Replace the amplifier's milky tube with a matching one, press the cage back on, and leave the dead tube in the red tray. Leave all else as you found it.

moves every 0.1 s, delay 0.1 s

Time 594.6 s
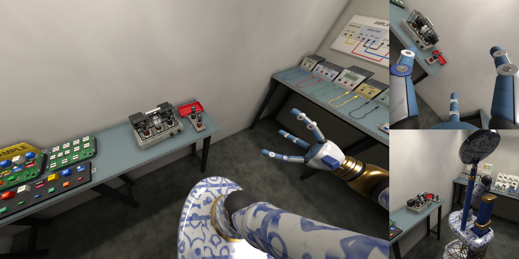C552 R570584312432506573567464565142t500418647i571541647m429541647e553536233

hold
B501503500
B502512500
B505524500
B507536500
B509545501
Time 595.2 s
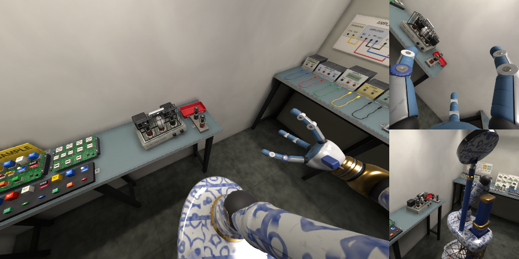C552 R570584312432506573567464565142t500418647i571541647m429541647e552536233

B510552501
B511555501
B512556500
B511553500
B510548500
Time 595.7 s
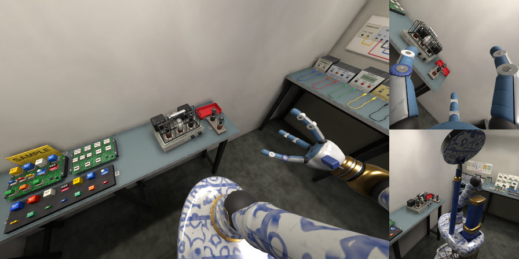C552 R570584312432506573567464565142t500418647i571541647m429541647e553536233

B508539501
B506529501
B503518500
hold
hold
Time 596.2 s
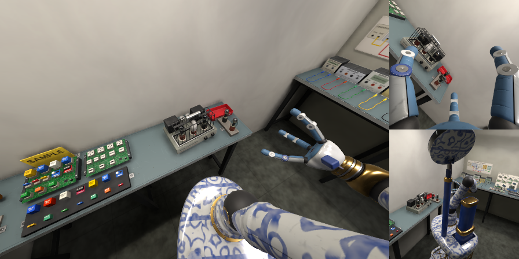C552 R570583312432506573567464565142t500418647i571541647m429541647e553536233

hold
hold
hold
hold
R493501506501495494500t500502500i499499500m501499500
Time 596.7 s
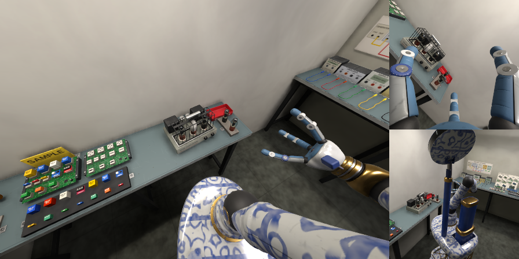C552 R570584312432506573567464565142t500418647i571541647m429541647e553536233

R484502512502489489500t500507500i494497500m506497500
R480503516503486486500t500512500i490494500m510494500
R481503516503487486500t500511500i490495500m510495500
R481503515503487486500t500509499i491495499m509495499
R481503516502487486500t500506500i491495500m509495500
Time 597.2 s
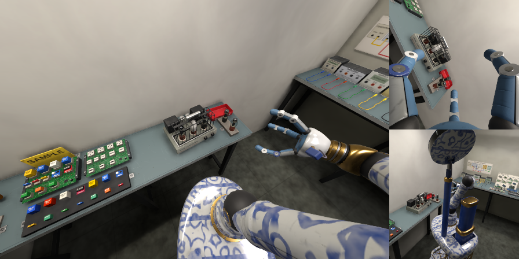C552 R561586318421520558541448575120t500432647i559534647m441534647e554535238

R481503516502487486500t500505500i491494500m509494500
R481503515503487487500t500505500i490494500m510494500
R480502515503487487500t500507500i490494500m510494500
R480502515503487486500t500508500i490494500m510494500
R480503516503487486500t500508500i490494500m510494500
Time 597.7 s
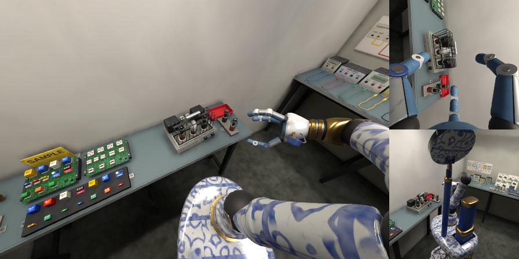C552 R551588326417539539508439579091t500442647i544526647m456526647e554533244

R480503516503487486500t500508500i490494500m510494500
R480502516503487487500t500508500i489494500m511494500
R480502515503487487500t500508500i495498500m505498500
R480502515503488486500t500511500i495497500m505497500
R480503515503488486500t500512500
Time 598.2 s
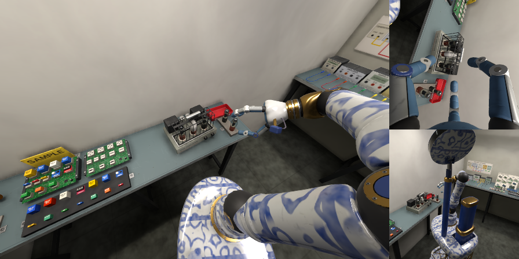C552 R540590333421558522474437574065t500455647i533519647m467519647e552531251

R480503515503487487500t500503499i494496498m506496498
R479503516503487487500t500513496i481489493m519489493
R479503516503487486500t500504500i501500500m499500500
R479502515503487486500t500510499i492495498m508495498
R479503515502487486500t500497502i510506503m490506503
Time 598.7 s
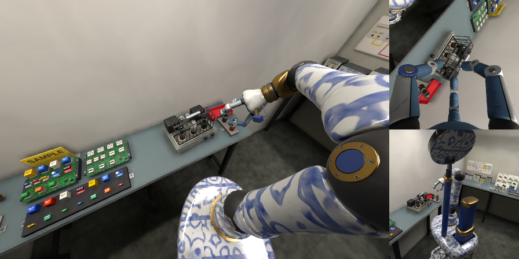C552 R530592341435575507443445561043t500467646i524514645m476514645e547530260

R479503515503488486500t500497501
R478503515503487487500
R479502514503487487500m497502501
R478503515503487486500
R479503515503487486500
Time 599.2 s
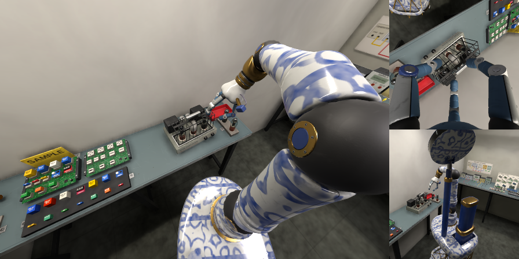C552 R520594348455589498419460542055t500465646i531518646m469518647e539530269

R479503514503487487500
R478503514503487487500
R478503514503487486500
R478504515503487486500
R478504515503487486500
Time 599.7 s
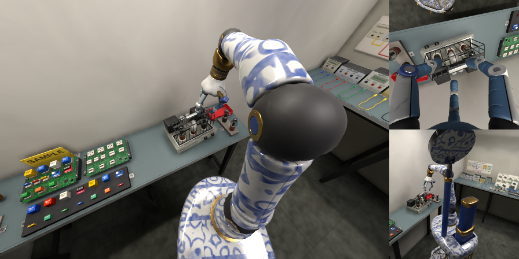C552 R510596356479598494404481519055t500465646i531518646m469518647e529531278

R479504514503487487500
R479504513503487487500
R480504513503488487500
R487502508502493491500
R495501503501497497500
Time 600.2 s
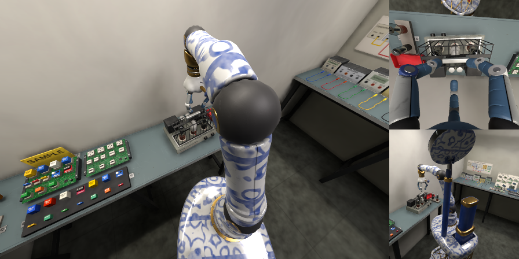C552 R501599362502600495400502498055t500465646i531518646m469518647e518535285

hold
hold
R499510498
R499521495500501500500
R500525494
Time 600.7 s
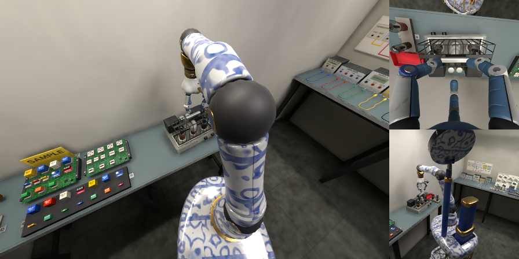C552 R500603362502600496400502498055t500465646i531518646m469518647e518534285

R500523495500501500500
R500520497
R499516499
R500509500
R500504500
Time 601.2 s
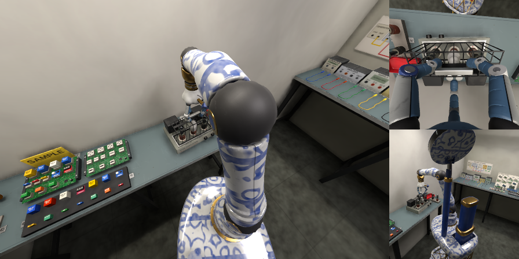C552 R500612360502600496400502499055t500465646i531518646m470518647e518534285

hold
hold
R500499500t500510500i491495500m509495500
Rt500515500i491495501m508495502
Rt500514500i491495501m516491495
Rt500508500i491495500m517490493
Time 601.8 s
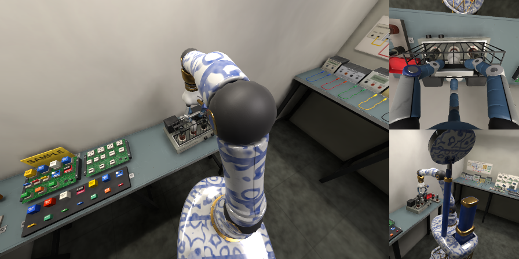C552 R500612360502600496400502499037t500476647i524514647m476514648e518534285

Rm517490492
Rt500502500m514492493
Rt500503500i496498499m515491491
Rt500504499i494498498m515491490
Rt500505498i492497497
Rt500506497i491497496
Rt500506497i490498496
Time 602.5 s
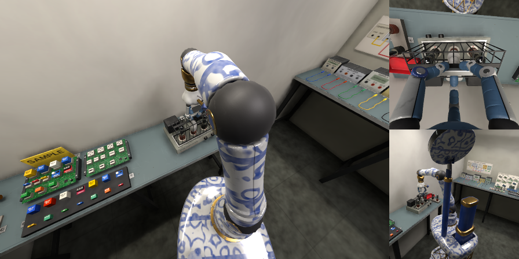C552 R500612360502600496400502499020t500481647i517508646m487507643e518534285

Ri490499496
hold
R500499501
R499498502
R497497504
R497496505t500501500i499502500
R499495502i499504501
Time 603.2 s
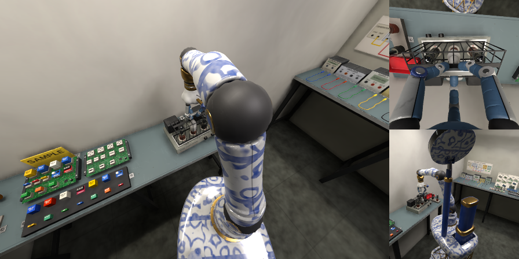C552 R499612361503600496400502499020t500480647i517508646m487507643e517535286

R502493497t500503500i498506501
R504488494t500505499i496507501
R504484494t500506498i494507500
R502487497t500506497i492507498
hold
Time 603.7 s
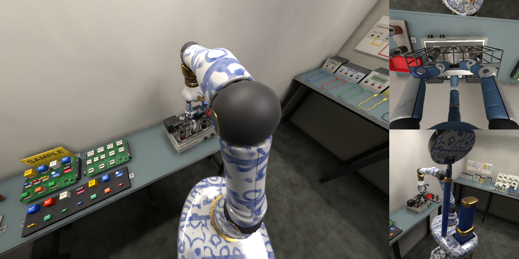C552 R501606360502600496400502499020t500481647i518510648m488508643e519534284

R500498499
hold
R501496499
R501483499498500499500
R502468498496501499500e495502503
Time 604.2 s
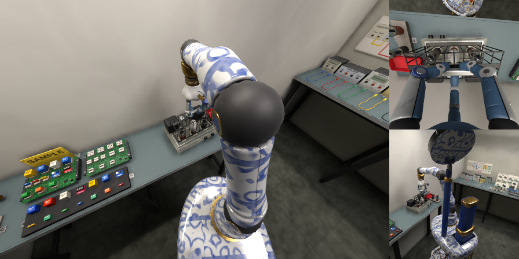C552 R501604359503600495400503499020t500481647i518511648m488508643e519534284

R502454497498501500500
R501446496501500501500
R498449494502498501500
R491461492502495501500
R481476490501489501500
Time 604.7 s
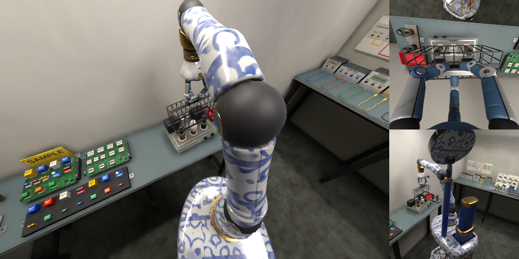C552 R499580357502600495400502496020t500481647i518511647m488508643e520533283

R475487488500484500500
R470495486500481500500
R468499486500480500500
R467501485500480500500
R467502485500480500500
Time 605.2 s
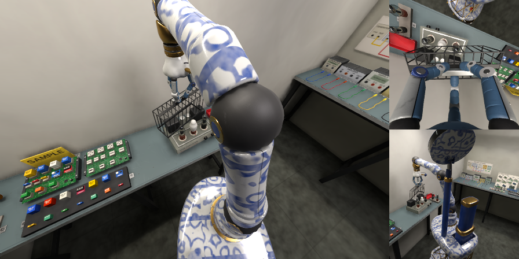C552 R484578350503600496407502464020t500481647i518511647m488508643e517534281

R466502485500480500500
R466501485500480501500
R466502485500480500500
R467502485500480500500
R467502485500480500500
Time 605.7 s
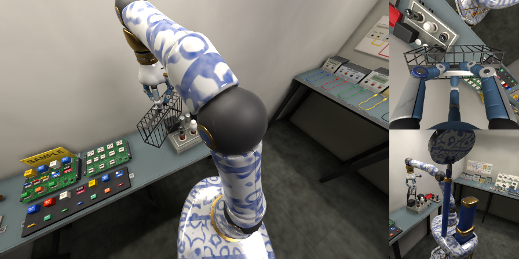C552 R467579343505600498426502433020t500481647i518511647m488508643e512535281

R468503486500480501500e484505499
R469506487500480501500
R471510487500480500500
R475515489500483500500
R478522490500487499500
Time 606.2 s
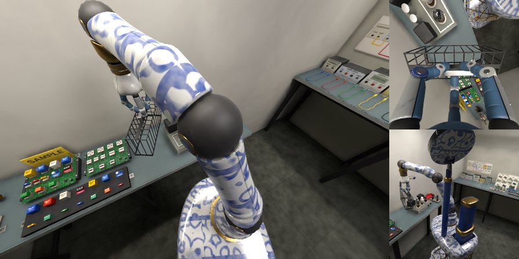C552 R451584336505600499453502412020t500481647i518511647m488508643e505537281

R483530493500493499500
R487539495500498498500
R492546498500500498500
R495551499500500498500
R497553500501500498500
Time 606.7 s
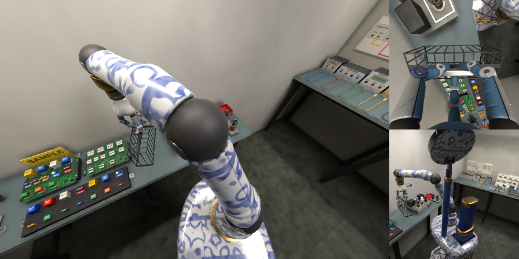C552 R445606334509600499459503409020t500481647i518511647m488508643e501539281

R497551500501500498500
R498539500e488506500
R499526500500500499500e491504499
R499516499
R500511500
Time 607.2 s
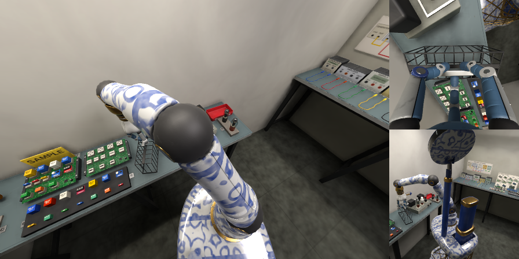C552 R444625334512599500459505409020t500481647i518511647m488508643e496542281

R500505500
hold
hold
Rt500499500i499499500m507495496
Rt500499500i500499500m501500500
Ri501501500m499500500
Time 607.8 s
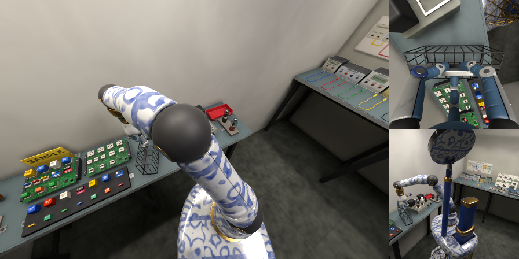C552 R444626334512599500459505409022t500480647i518509647m487508643e496542282

Rt500499500i501503500m499501500
Rt500498500i502503500m499501500
Rt500497500i503503500m498501500
Rt500490499i508505499m490506501
Rt500486499i511507499m483509502
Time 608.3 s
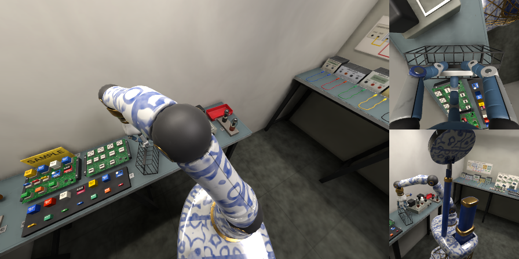C552 R444626334512599500459505409031t500475647i522513647m483510643e496542282

Rt500484500i514508500m480511503
R500495500t500483500i515508500m481511502
R500485500m488507501
R501473500501503502500m495503500
R503463500502508505500t500498500
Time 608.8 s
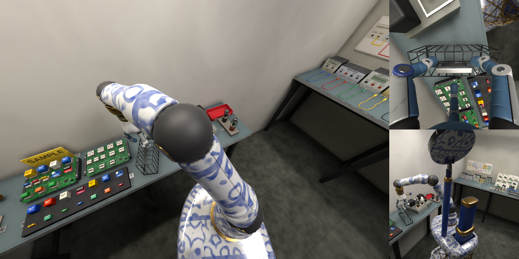C552 R444621334511599501458505410076t500454646i539523647m460523646e497541281

R510462502503513507500
R520472506504516509500
R530485510505517509500
R536494513505517509500
R539498514504516509500
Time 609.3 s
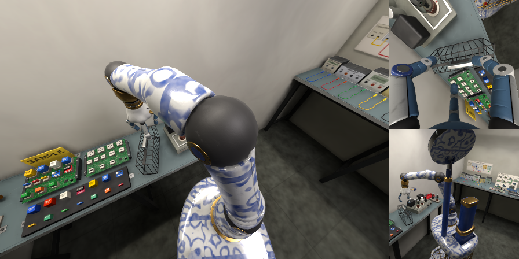C552 R455609338497600507434504425077t500453646i540523647m460523646e513534276

R541500514504516510500
R542501514505517510500
R541502513505517509500
R541502514505517509500
R541502514504517509500
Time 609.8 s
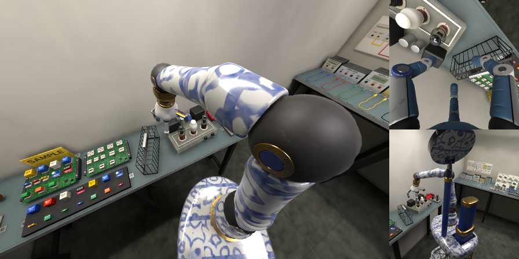C552 R476610345483597519415496448077t500453646i540523647m460523646e532530269

R542501514504517509500
R541502514505517509500
R540503514505517509500e528502487
R538504513505517509500
R532509513505516509500
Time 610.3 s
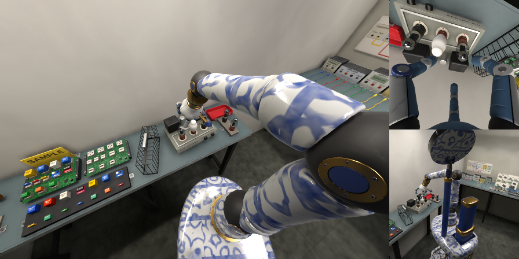C552 R496611352475591533405483475077t500453646i540523647m460523646e547530262

R522519513505516508500
R511522510504513507500
R504514505502508504500
hold
hold
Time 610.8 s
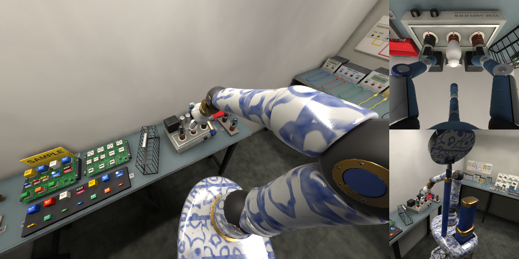C552 R502618357473586543404474492077t500453646i540523647m460523646e547530261

hold
R497512506t500505500i496498500m504498500
R494523510
R494527508t500505500i496498500m504498500
R498524503t500505500i496497500m504498500
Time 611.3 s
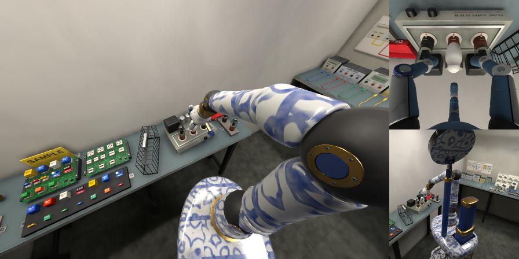C552 R501625359474587542404475492069t500458647i537521647m463521646e541529266

R500522500500500500500t500505500i496497500m504498500
R500521500t500505500i496497500m504498500
R500513501t500505500i495498500m504497500
Rt500505500i495498500m504497500
Rt500505500i495498500m504497500
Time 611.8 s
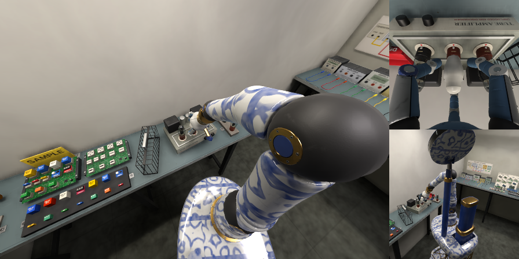C552 R500633360474587542404475492055t500466647i531518647m469518646e535530270

Rt500505500i495497500m504498500
Rt500505500i496497500m504498500
Rt500505500i496497500m501500500
Rt500505500i495497500m499500500
Rt500505500
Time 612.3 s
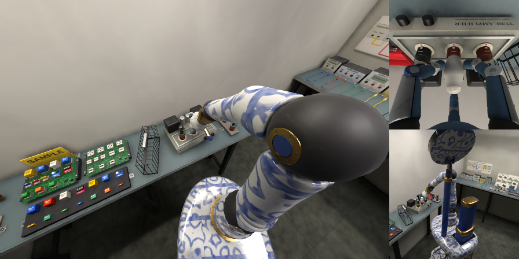C552 R500633360474587543404475492043t500473647i524514647m471517647e535530270

Rt500499500i495497500
Rt500499500i495497500
Rt500506498i494496497m507496498
Rt500516494i483490491m519490493
Rt500521491i477487486m524487489
Rt500522490i475486484m526485487
Rt500522490i474485484m526484487
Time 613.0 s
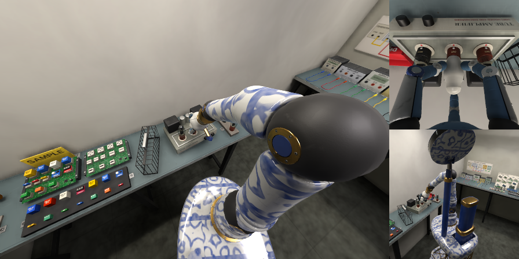C552 R500633360474587542404475492037t500476646i520512646m473516646e535530270

R500497500m527484487
R500494500t500523489i474485483m527484486
R500492500t500525488i471484482m529483485
R501490500t500528486i468483478m531481482
R501490499t500529484i466481475m534480479
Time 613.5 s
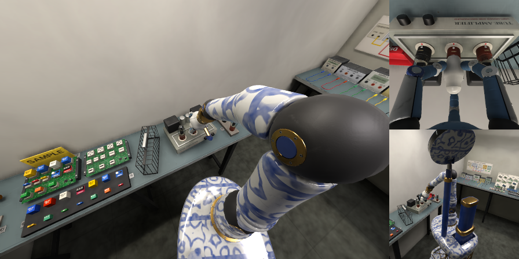C552 R501631360474587542404475492036t500476646i520511646m473516646e536529269

R500491500t500529484
R500489500
R500486500
R500489499
hold
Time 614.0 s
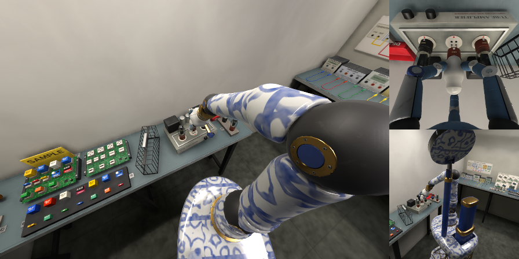C552 R501626360474587542404475492036t500476646i520512646m474516646e540529267

hold
hold
R500477500499496497500
R500454500498492493500
R502442500498491491500
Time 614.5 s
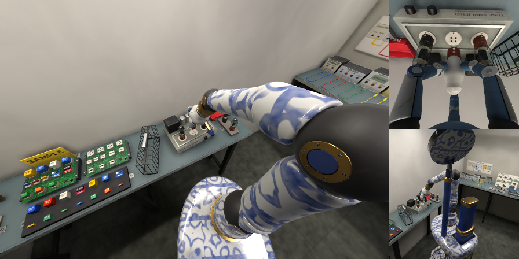C552 R500617359475588540403479487036t500476646i520512646m474516646e544529264

R502446502498491491500
R506460509497490490500
R512477516497488488500
R517491522496486487500
R520499525496486487500
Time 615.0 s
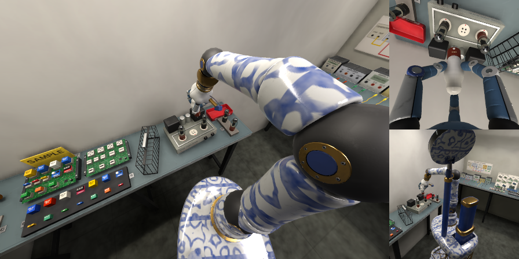C552 R505600365485594531405496468036t500476646i520512646m474516646e538529268

R522503527497486487500
R522505527497486487500
R523505527497486487500
R523505527497486486500
R523505527497486486500
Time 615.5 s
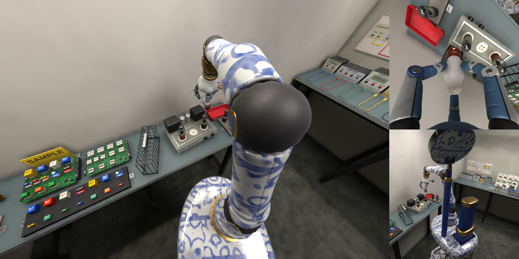C552 R517602378500598522418513444036t500476646i520512646m474516646e522533283

R522505527497486486500e478514531
R522505527497486487500
R521504526497486487500
R522504526497486487500
R522505526497487487500
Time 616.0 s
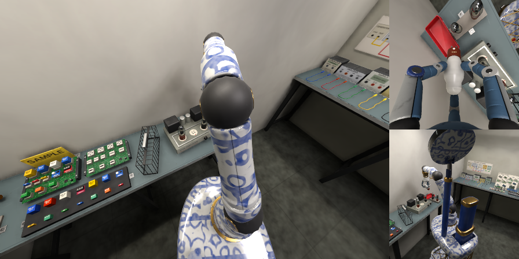C552 R529605392518597517439525424036t500476646i520512646m473516646e514541299

R522505527497486486500
R522505526497486486500
R521507525497486487500
R520509524497486487500
R518513521497486487500
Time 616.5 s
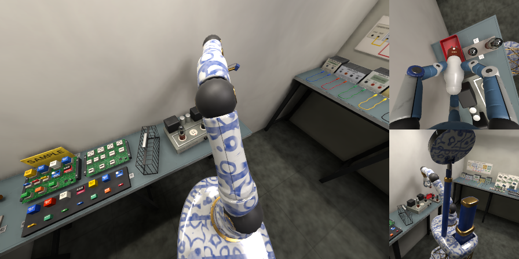C552 R541608405535592518467530410036t500476646i520512646m473516646e513550313

R514518518498487488500
R511525513498490490500t501528484i467480476
R507532509499492493500
R503538505499493494500e496506505
R500543501499493494500e498505504
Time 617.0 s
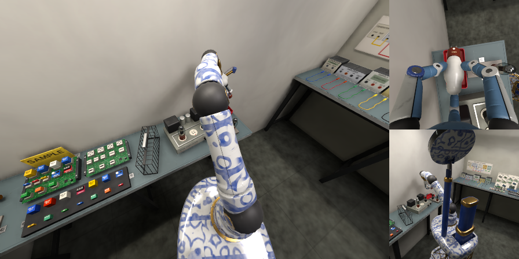C552 R547623412546586521488529405036t500477646i520512646m474516646e511556318

R499546500499493494500e495508505
R499543500499494494500e491511506
R499527499499496496500e492508505
R499510499
hold
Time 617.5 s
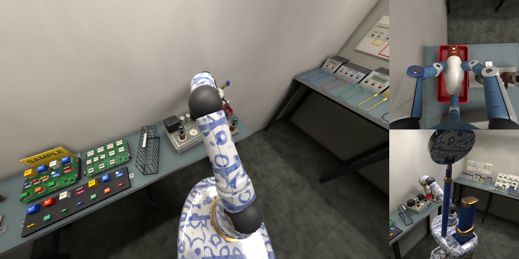C552 R547639411551583523499528404036t500477646i520512646m474516646e508559320

hold
hold
Rm534478478
R501498500
hold
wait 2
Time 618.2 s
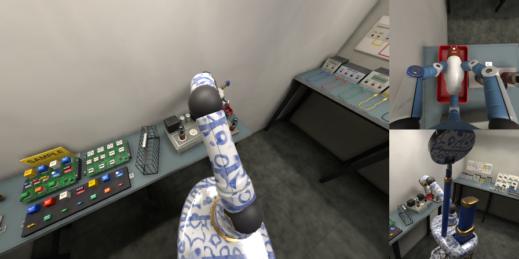C552 R547639411551583524499528404036t500477646i520512646m473516646e508559320

R500510501500501500500
R500520501
R500525502500501500500
R500523502500502500500
R500517501
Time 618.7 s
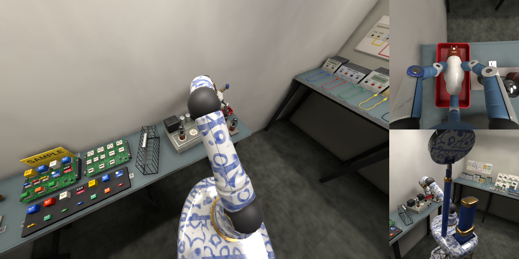C552 R547647412551583523497528404036t500477646i520512646m473516646e507563323

R500511501
R500505500
hold
hold
hold
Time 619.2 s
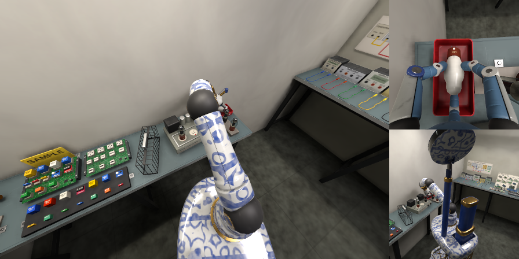C552 R547651412552583522496528404036t500477646i520512646m473516646e507565325

R499500499t501515494i482489491m519488492
Rt500499500i499500500m501500500
R498502499i501500500m499500500
R498504499t500499500i501501500m499500500
R498505499t500499500i501501500m499500500
R499504499t500498500i502501500m499501500
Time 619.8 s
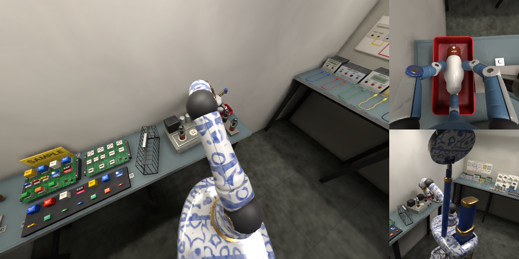C552 R546652412552583522496528404042t500474646i522513646m470517647e506565324

Rt500490500i510506500m493504500
R500501500t500488500i511506500m491505500
R500500500t500491500m491505500
Ri504502500m494503499
Rm496502499
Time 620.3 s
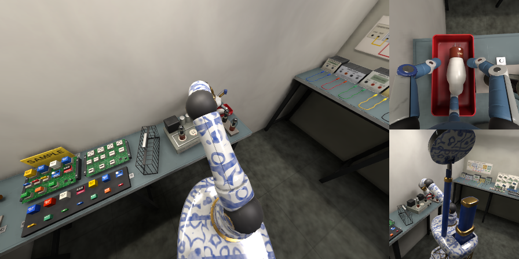C552 R546653412552583522496528404065t500462646i533519647m461523646e506566325

Rt500497500i503501500m495503499
R499500499499500504500t500492500i508504500m490505500
R498500499497500508500i507504500m490505500
R498499498495500512500m490505500
R497495498493500514500m492505500
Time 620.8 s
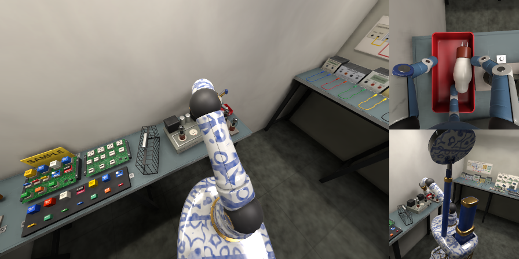C552 R545653411543588519494524403079t500454646i539523647m455526646e511564325

R497485499494499514500e535489503
R498473499495500512500m496502500e538487500
R500462499498505511500m501499501e533486496
R501455499500511510500m506496501
R502454499502515509500m508495500
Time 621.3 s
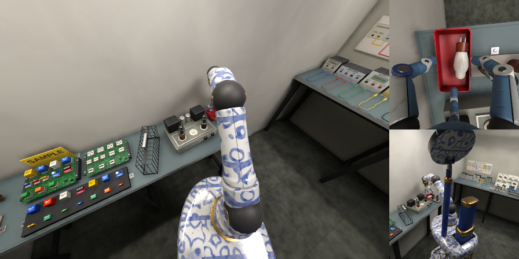C552 R543639411524596511483516403083t500454646i540523647m451528646e527557324

R503458497503517509500m508496500
R504467493503517509500m506497500
R506476489503516509500
R508485486503516509500
R509490483503517509500
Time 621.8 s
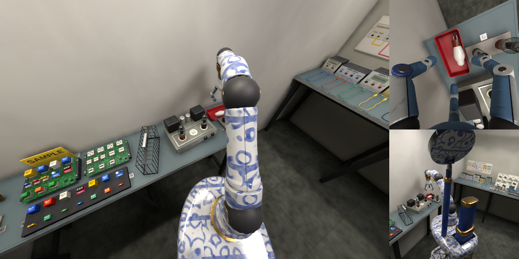C552 R545623406512599512453516413077t500454646i540523647m459523647e531551318

R509494481502517509500
R509496480502516509500
R510499480503516509500
R511500479503516509500
R511500478502516509500
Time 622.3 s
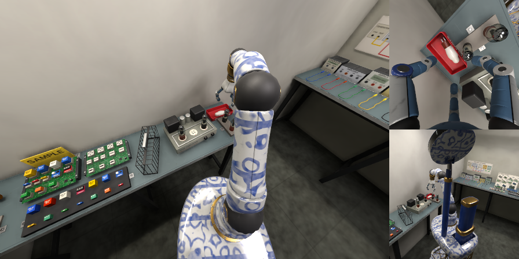C552 R550621396501599515427511432077t500454646i540523647m460523647e535543308

R510501478502516509500
R510501478503517509500
R510501478503517509500
R511501478502516509500
R511501478502516509500
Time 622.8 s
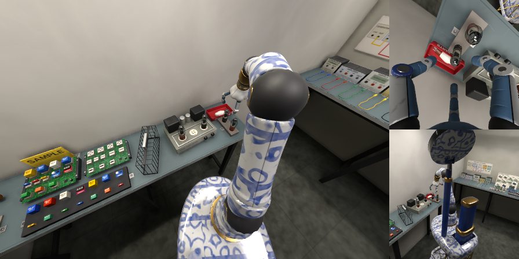C552 R554622385490597522410501457077t500454646i540523647m460523647e539537297

R510501478503516508500
R510502478503516508500
R510503479502516509500
R510504481502516509500
R507509485503516509500
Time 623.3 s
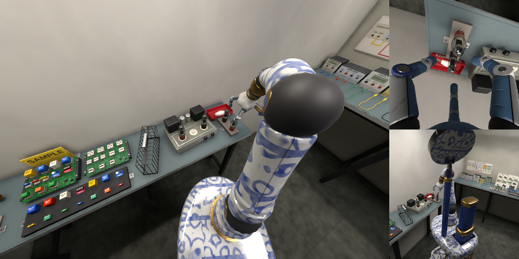C552 R559623374483594531402488485077t500454646i540523647m460523647e541533286

R504515490503516508500
R502513495502512506500
R501506498
hold
R500500500
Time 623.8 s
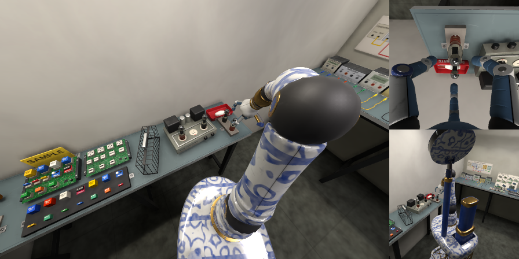C552 R560628372481591537402480501077t500454646i540523647m460523647e541532283

hold
hold
hold
R499500501
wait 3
R498512500t500504500i497498500m503498500
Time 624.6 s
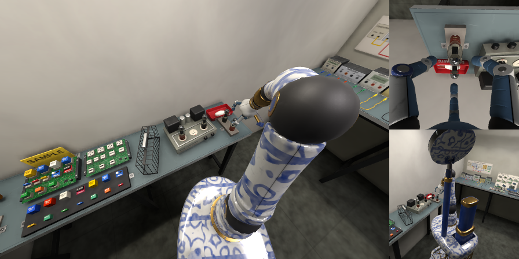C552 R560628372481591537402480501077t500454646i540523647m460523647e541532284

R496524501t500505500i496497500m504498500
R497527501500501500500i496497500m504498500
R499522500t500505500i496497500m504498500
R500520499t500505500i496498500m504498500
R500519500i495498500m504498500
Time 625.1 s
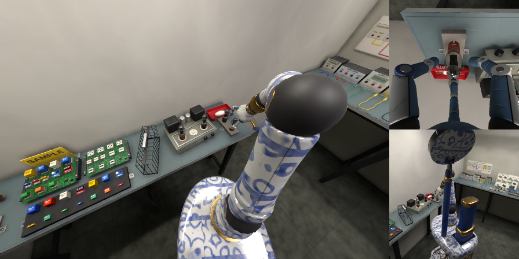C552 R559638372482591537402480501065t500460646i535520647m464521647e542534290

R500512500t500505500i495498500m504497500
R500504500t500505500i495497500m504497500
Ri496497500m504497500
Rt500504500i496497500m505498500
Rt500504500i496497500m505498500
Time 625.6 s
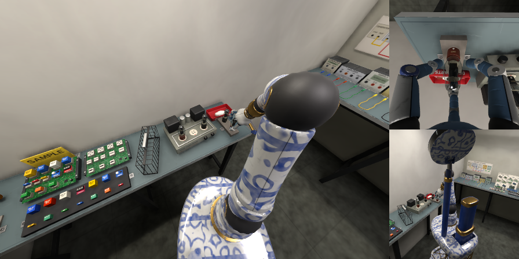C552 R559643372482591537402480501051t500467646i529516647m470517647e543535291

Rt500504500i495498500m505498500
Rt500504500i495498500m504497500
R500500500t500504500i495498500m504497500
Rt500504500i496497500m500499500
Rt500499500i496497500
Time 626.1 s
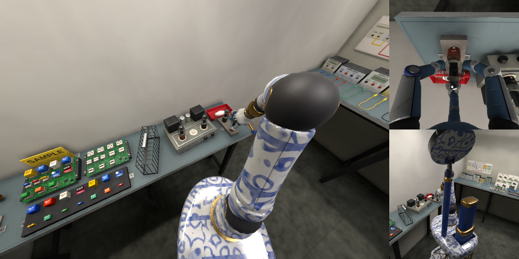C552 R559642372482591537402480501040t500472647i522513647m475515647e543535291

Rt500506498i492495497m509494497
Rt500517493i480488489m523487489
R500498500t500523490i475485484m529484484
R500490500m527485485
R500478500
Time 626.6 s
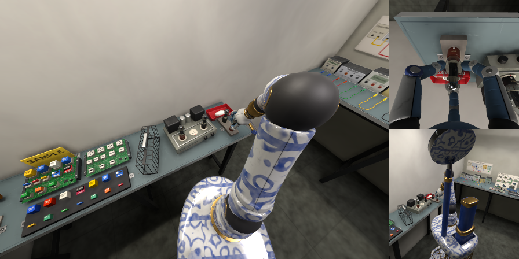C552 R559642372482591537402480501035t500473646i520512646m477514646e543534290

R500463500
R498453499500499500500t500523490i474485484m527484485
R491455494t500525488i471483481m530482482
R482464489500498500500t500528485i468482477m533480478
R471477483t500529485i467481476m535479477
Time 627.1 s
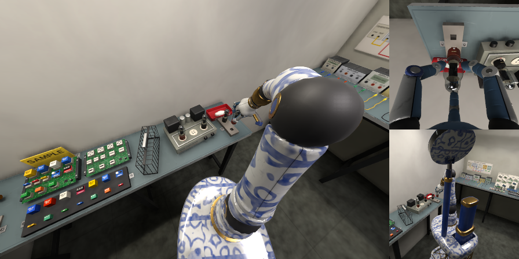C552 R557623371482591537402480501035t500474646i520512646m477514646e540531277

R461487479500498501500
R454495475
R452498473499498501500
R451500472
R451500472500498501500
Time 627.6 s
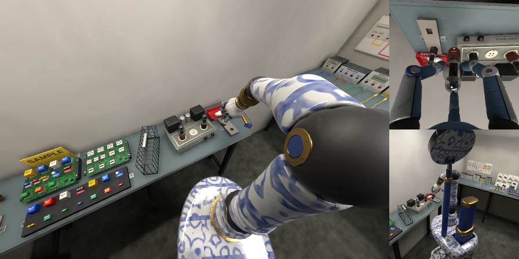C552 R535618359480591536402480498035t500474646i520512646m477514646e538529260

R451500473500498500500
R452500475500498500500
R455503487499498501500
R460506501499498501500
R466510520
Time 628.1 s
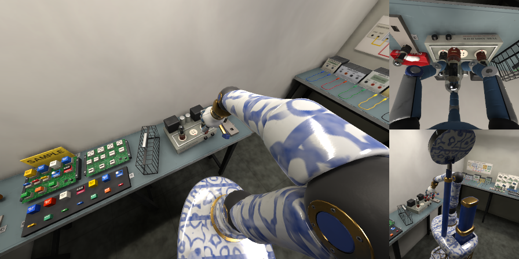C552 R511619349480591536402480495035t500474646i520512646m477514646e537530254

R472513530500499501500
R481517527
R490518517
R496511508
R499504503i468480476m534479477
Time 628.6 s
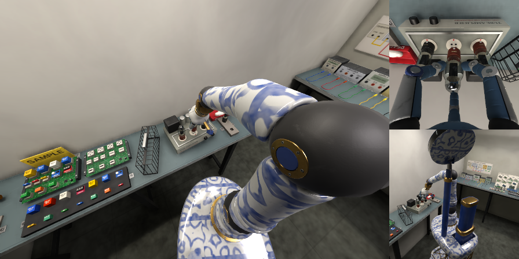C552 R500626359479591535402480494035t500474646i520512646m477514646e534529269

Rt500523488i474483482m528482483
Rt500520491i477485486m525484487
hold
hold
hold
R501500500
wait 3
R500501499500499498500
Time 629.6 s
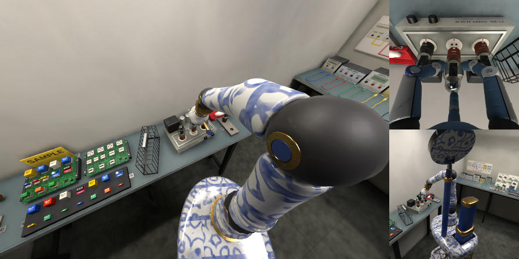C552 R501627360479591535402480494035t500474646i520512646m477514646e534529269

R499503499500498497500
R499503500
R500503500
R500504500
R500505500
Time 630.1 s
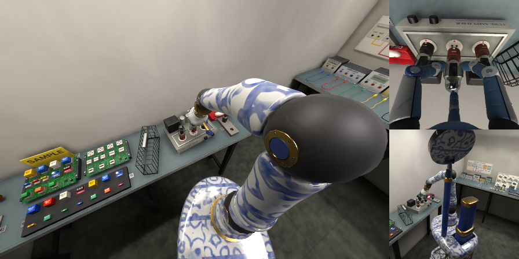C552 R500628359481592535402482492035t500474646i520512646m477514646e534530270

R500505500
R500504500
R500503500
Rt500522489i476483484m526482485
Rt500525488i472482481m529480482
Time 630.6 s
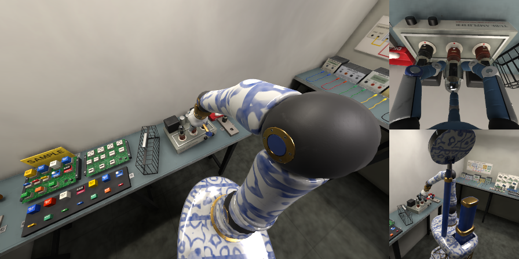C552 R500630359481592535402482492035t500474646i520512646m476514646e534530271

Rt500528486i470480478m532479479
Rt500529484i468480476m534478477
R500504500
R500507500
R500509500
R500511500
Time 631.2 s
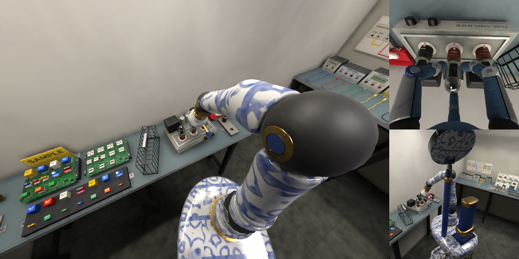C552 R500632360481591535402482492034t500474645i519512645m476513646e533530272

R500509499
R500509499t500528485i470479478
R500509500t500528486i468480477m535480477
hold
hold
R500511500
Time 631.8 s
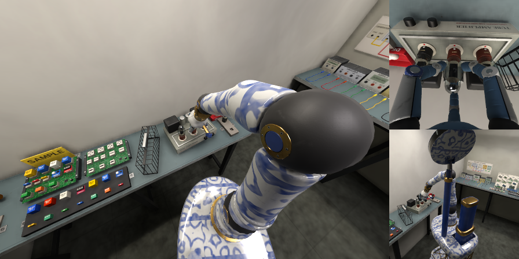C552 R500632360480591536402482492034t500475645i519512645m476514646e533530273

R500513500
hold
hold
hold
R500503499
R500498499
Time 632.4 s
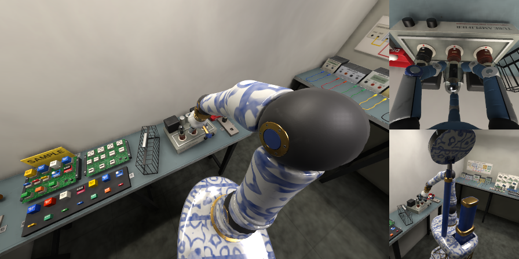C552 R500633360481591536402482492035t500475645i519513645m476514646e533530273

R500498499
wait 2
Rt500515494i482489490m519489491
Rt500501500i499500500m501500500
Rt500499500i501500500m499500500
Rt500499500i501501500m499500500
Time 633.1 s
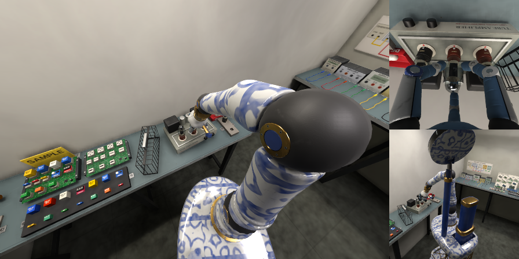C552 R500633359481592535402482492038t500473646i521513646m475515647e533530273

Rt500498500i501500500m499500500
Ri501501500m499501500
Rt500494500i507503500m496502500
Rt500495500m496502499
R500486500t500497500m497501500
R500466500m499500500
R501452499500499499500
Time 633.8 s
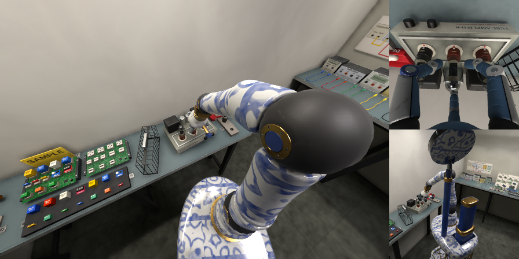C552 R500629359481592535402482492051t500466646i528516646m470517646e534529269

R501449499499497498500i501501500
R495456498498494497500
R486467495498490496500
R477480491497486495500
R471490488496484494500
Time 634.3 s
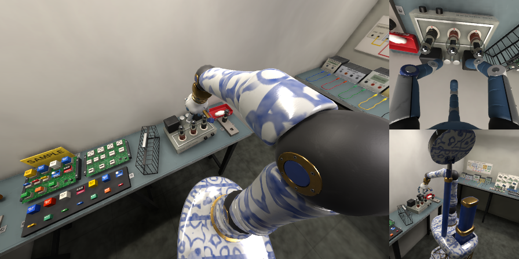C552 R497607358482593531402487482052t500467646i529517646m470517647e534529264

R467497486496483494500
R464500485496483494500
R464501484496482493500
R464502484496482493500
R463502484496483494500
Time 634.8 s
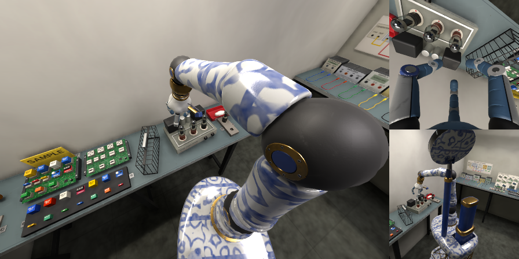C552 R480606350486597519412496454052t500467646i529517646m470517647e531530271

R463502484496483494500
R463502484496483494500
R464502484497482494500
R464502483497482494500
R464503483496483494500
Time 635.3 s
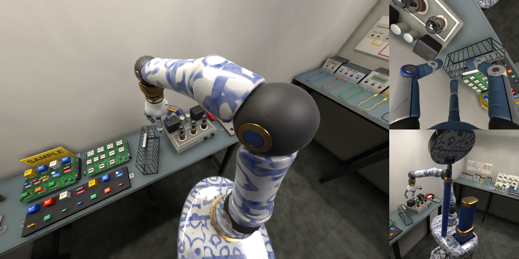C552 R461607341493599509430501428052t500467646i529517646m470517647e523533282

R465505485496483493500
R468507486496483493500e474512519
R476516489497485494500
R485527493497487496500
R493524498498491498500
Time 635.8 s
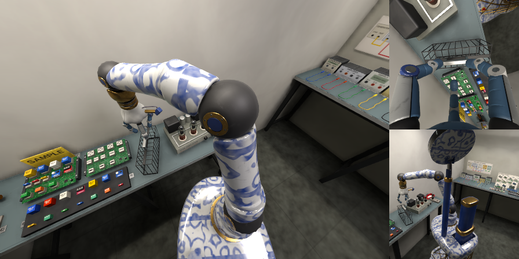C552 R446612334503600501454503411052t500467646i529517646m470517647e512538292

R498512499
R500502499
hold
hold
R501507500
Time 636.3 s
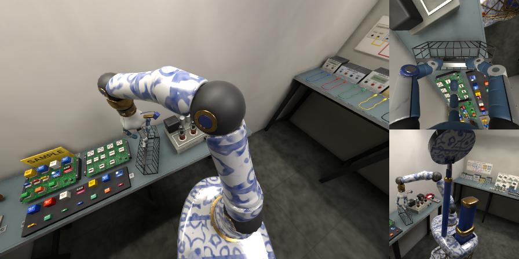C552 R445617334504600500459502409052t500467646i529517646m470517647e511539293

R501517500
R501522500
R500520500
R500513500
hold
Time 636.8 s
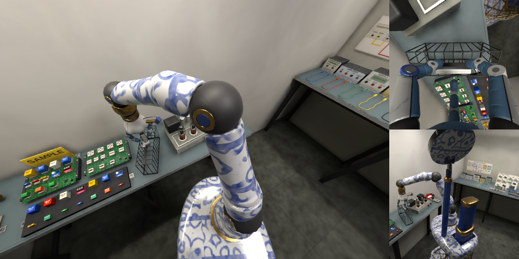C552 R445626334504600500459502409052t500467646i529517646m470517647e510540294

hold
hold
Rt500514500i491494501m510495501
Rm511494499
Ri490494500m516491494
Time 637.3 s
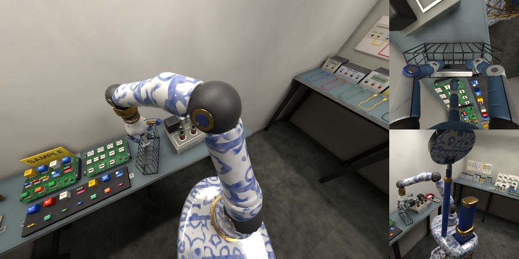C552 R445626334504600500459502409036t500477647i524514647m476514647e510540294

Ri493496499m517490492
Rm515491493
Rm513492494
Rt500502501i495498500m514492492
Rt500504500i493498499m514492491
Rt500506500i491498499
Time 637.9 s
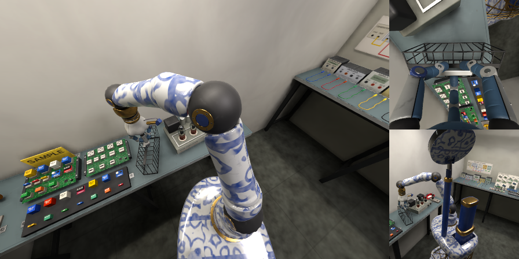C552 R445626334504600500459502409022t500479648i519509647m487507643e510540294

Rt500507498i489499497
R500500500500500500500t500507497i489499496
Rt500507495i489500495
R500499500
R501495500
R501489500
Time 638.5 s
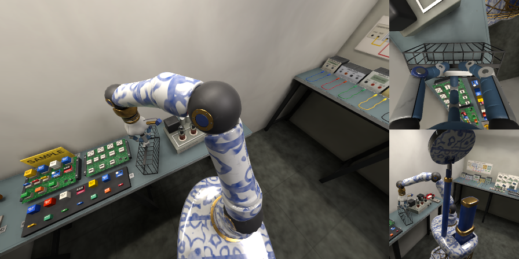C552 R445626334505600500459502409019t500481646i517509647m487508643e510540294

R500482500
R500479500
R500483500
hold
hold
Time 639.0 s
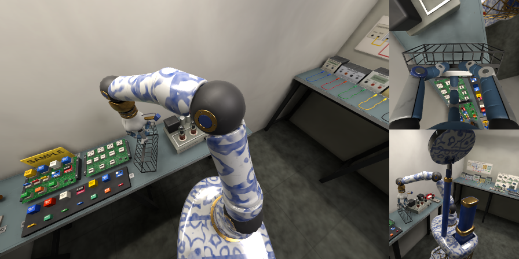C552 R445619334504600500459502409019t500481646i517509647m487508643e511539293

hold
hold
R502476500500500501500
R504454500500500502500
R505443499500500503500
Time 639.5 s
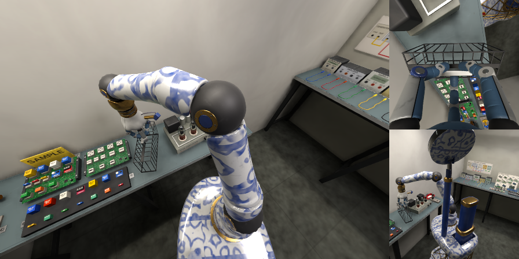C552 R445613334504600500459502409019t500481646i517509647m487508643e513538291

R505445499
R507448501500500502500
R511454502500501502500
R516463505500505502500
R520472508500510501500
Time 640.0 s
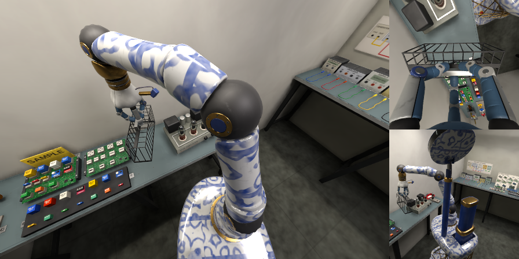C552 R449587334499600501458500409019t500481646i517509647m487508643e516536288

R524480511499515501500
R527485512499519500500
R530490513500520500500
R532493514500520500500
R534495514500520500500
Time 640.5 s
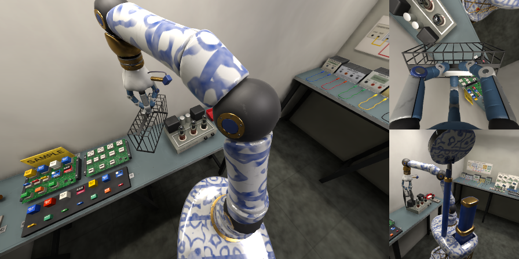C552 R462579340498600501433499426019t500481646i517509647m487508643e522534285

R534495515500520500500
R534496515500520500500
R534496515500520499500
R533496514500520499500
R533496514500520500500
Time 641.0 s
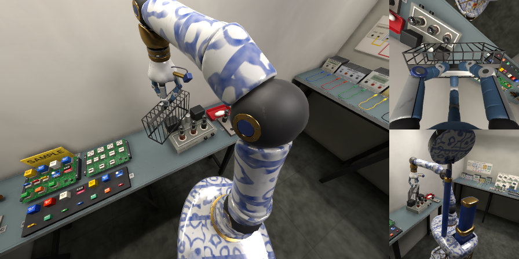C552 R480577348499600501411499455019t500481646i517509647m487508643e527532282

R532497514500520500500
R531499514500520500500
R528501513500520500500
R526503512500519500500
R521507510500513499500
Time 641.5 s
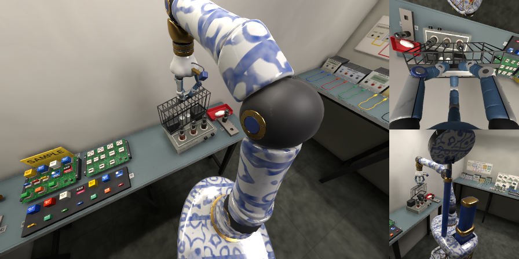C552 R495577355499600501401499489019t500481646i517509647m487508643e530532282

R517513509499507498500
R509520506
R502526504499500499500
R498532503498500499500
R497537503498500498500
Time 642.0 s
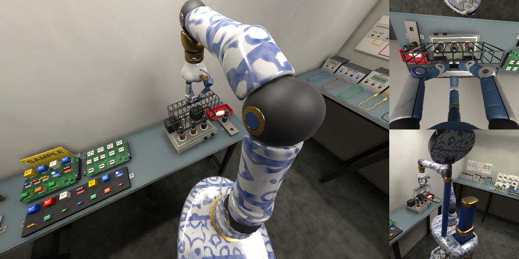C552 R501587358501600499400501499019t500481646i517509647m487508643e530532284

R498539504498500498500
R498537503498500499500
R499531502
R500522500
R500511499
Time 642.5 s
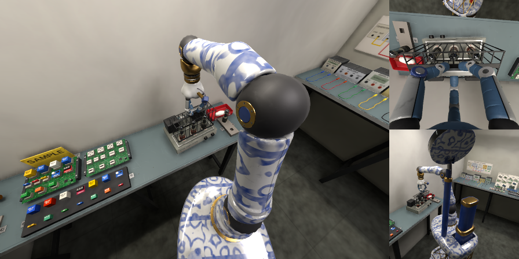C552 R500606359503600495400503499019t500481646i517509647m487508643e529533287

hold
hold
hold
hold
R500502500
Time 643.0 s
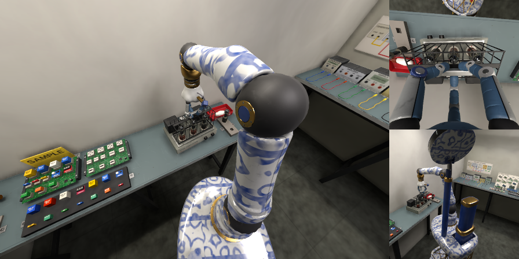C552 R500608359503600496400503499019t500481646i517509647m487508643e529533287

R501505500500500499500
R501506500
R500505500
R500504499
R500504499
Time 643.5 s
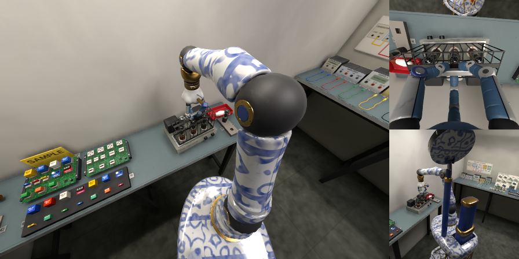C552 R500611359504600496400504499019t500481646i517509647m487508643e529534288

hold
hold
hold
R500501500t500500501i500501500m507496496
Rt500499500i500499500m501500500
Ri501500500m499500500
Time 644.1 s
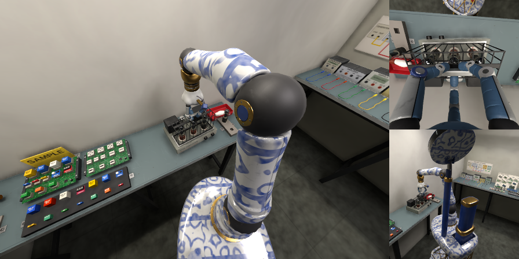C552 R500612359504600496400504499021t500480647i518509647m487508643e529534288

Rt500499499i501501500m499501500
Rt500498500i502502500m499501500
Rt500497500m499501500
Ri502502500
Rm500500499
R501498499501499501500
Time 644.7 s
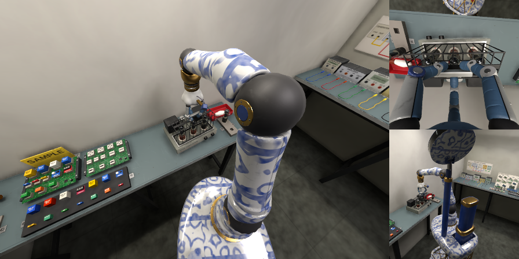C552 R500612359504600496400504499027t500477646i520511647m483510644e529534288

R502495499504498503500
R502491500504498503500
R501487500502499502500
R500488501
R500493500t500499501i502501500m499501502
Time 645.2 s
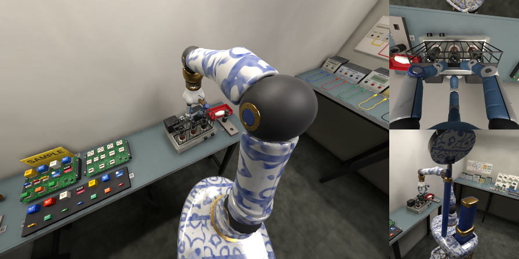C552 R501608359500600500400500497028t500477646i520511647m483510643e530532284

Rm498501503
R500500500t500499500m497502503
Rt500499500i500501500m497501502
Rt500506500i493497499m502499501
R500501500t500512500i488494500m507496501
Rt500512500i489494500m510494501
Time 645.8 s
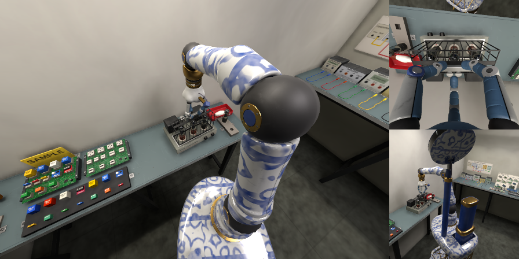C552 R501607359500600500400500497028t500479647i519511647m481511646e530532284

Rt500502499i498499499m503498499
Rt500509496i489493494m511493494
R500500500t500503500i497498500m503498500
R500501500t500506498i492495497m508496497
Rt500513493i483490488m518490489
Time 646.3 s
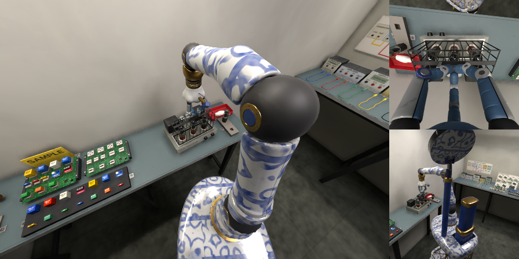C552 R501608359500600500400500497003t500491645i508504645m491505645e530532284

R500501500t500499501i502501501m499501501
R500502500t500499501i499500501m500500501
R500504500i499500500
R500506500t500499501i501501501m499501501
R501508500i502502501
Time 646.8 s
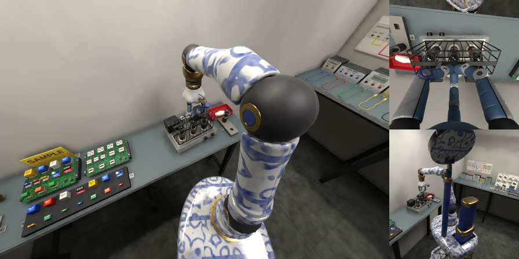C552 R500609360500600500400500497001t500491646i507503645m493504645e530532285

R501511500i502502502m498502502
R501511500i503502502
Ri503503503
Ri504503503m498502503
R501511500i504503504m497503503
Ri504504504m497503504
R501508500t500494500i511508504m490507504
R501503500t500488500i518512504m484511504
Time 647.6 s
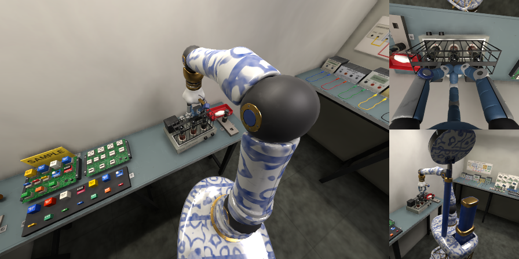C552 R500609360499600501400499497002t500489647i507504645m492504645e530532285

R500499500i521513503m482512503
R499496500i521512504m480511504
R500496500t500498500i504501500m488506502
R501497499i495496499m501498499
R501499499m506496498
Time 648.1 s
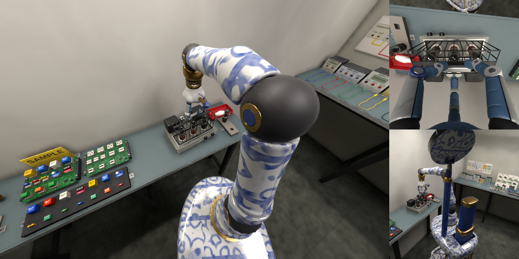C552 R501608359500600500400500497039t500478647i526515648m474516648e530532284

R501501499i495497499
R501504499m504498499
R500507499
R500509500
R500510500m501499500
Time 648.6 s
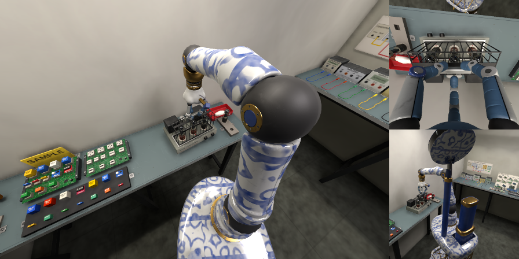C552 R501610359500600500400500497029t500478647i520512647m480512646e530532284

R500508500
hold
hold
hold
Rt500505500i495497500
hold
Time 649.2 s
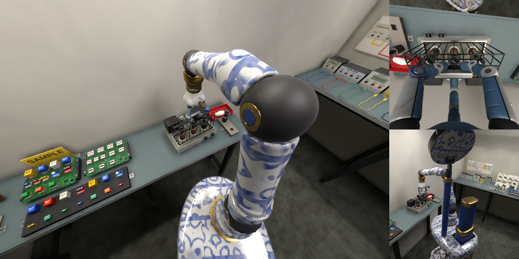C552 R501612359500600500400500497029t500478647i519511647m480511647e530532285

Rt500505500i495497500
Rt500501499i498499498m502499499
Rt500504498i494496496m507496497
Rt500507496i490494494m513493494
Rt500510495i488493493m516491492
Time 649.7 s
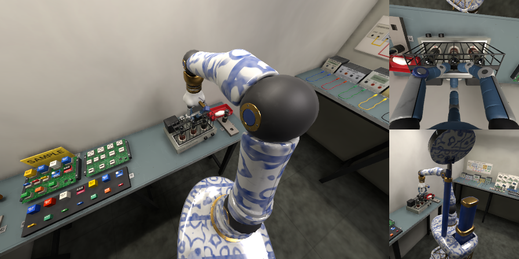C552 R501612359500600500400500497018t500485645i512507645m481511646e530532285

hold
Rt500505498i492497496m515491492
R501499499i494499498
R501498499m516491492
R501497499
R501497499i493500497
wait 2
R501499499t500502499i497500498m508495496
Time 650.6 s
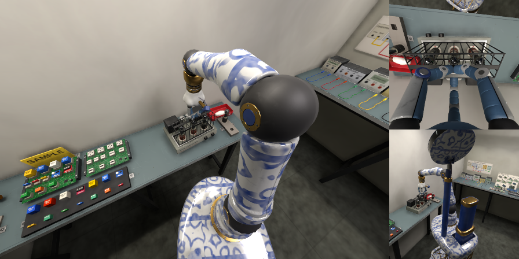C552 R501612359500600500400500497010t500490643i507503643m482510646e530532285

R501500499t500499500i500499500m500499500
Ri501500500m499500500
Rt500498500i502501500m499501500
R500496500t500497500i502502500m499501499
R500491500t500497500i503502500m499501499
R500481499t500489502i511507503m493504500
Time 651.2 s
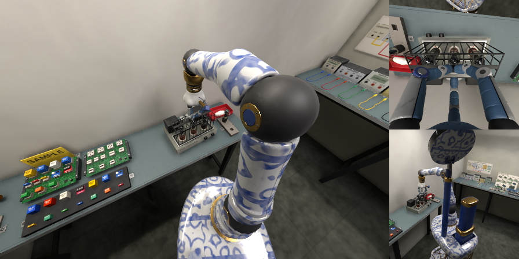C552 R501611359500600500400500497016t500487643i510504643m480512646e530532284

R501473499t500486502i514509503m491505500
R504468494t500487502i513509503m494503500
R508468488t500492501m498501500
R512472481t500496501i505503501m501499500
R514479478i503502501
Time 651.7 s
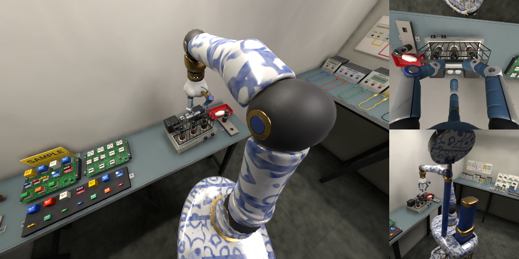C552 R504596354500600500400500497043t500471646i524514646m473516646e532531278

R510488484
hold
hold
hold
hold
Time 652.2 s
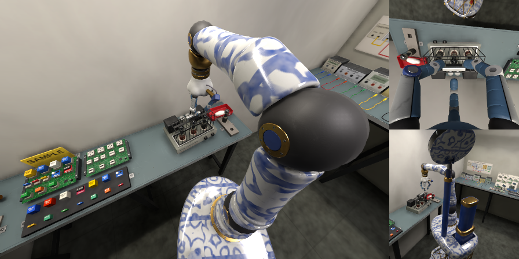C552 R506593350500600500400500497044t500470646i526515647m474515646e533530273

hold
hold
hold
hold
hold
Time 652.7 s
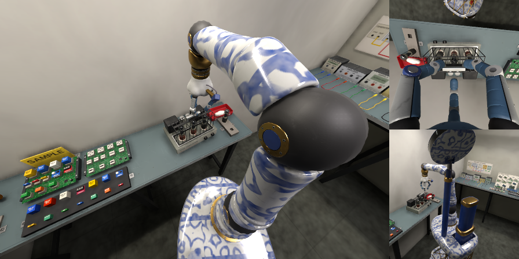C552 R506593350500600500400500497044t500470646i526515647m474515646e533530273

hold
hold
hold
hold
hold
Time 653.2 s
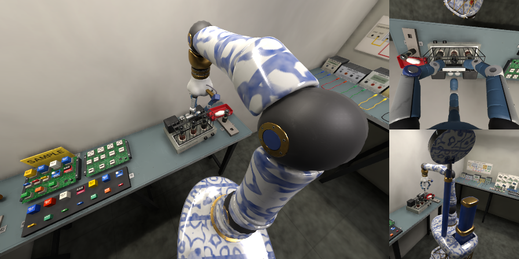C552 R506593350500600500400500497044t500470646i526515647m474515646e533530273

done
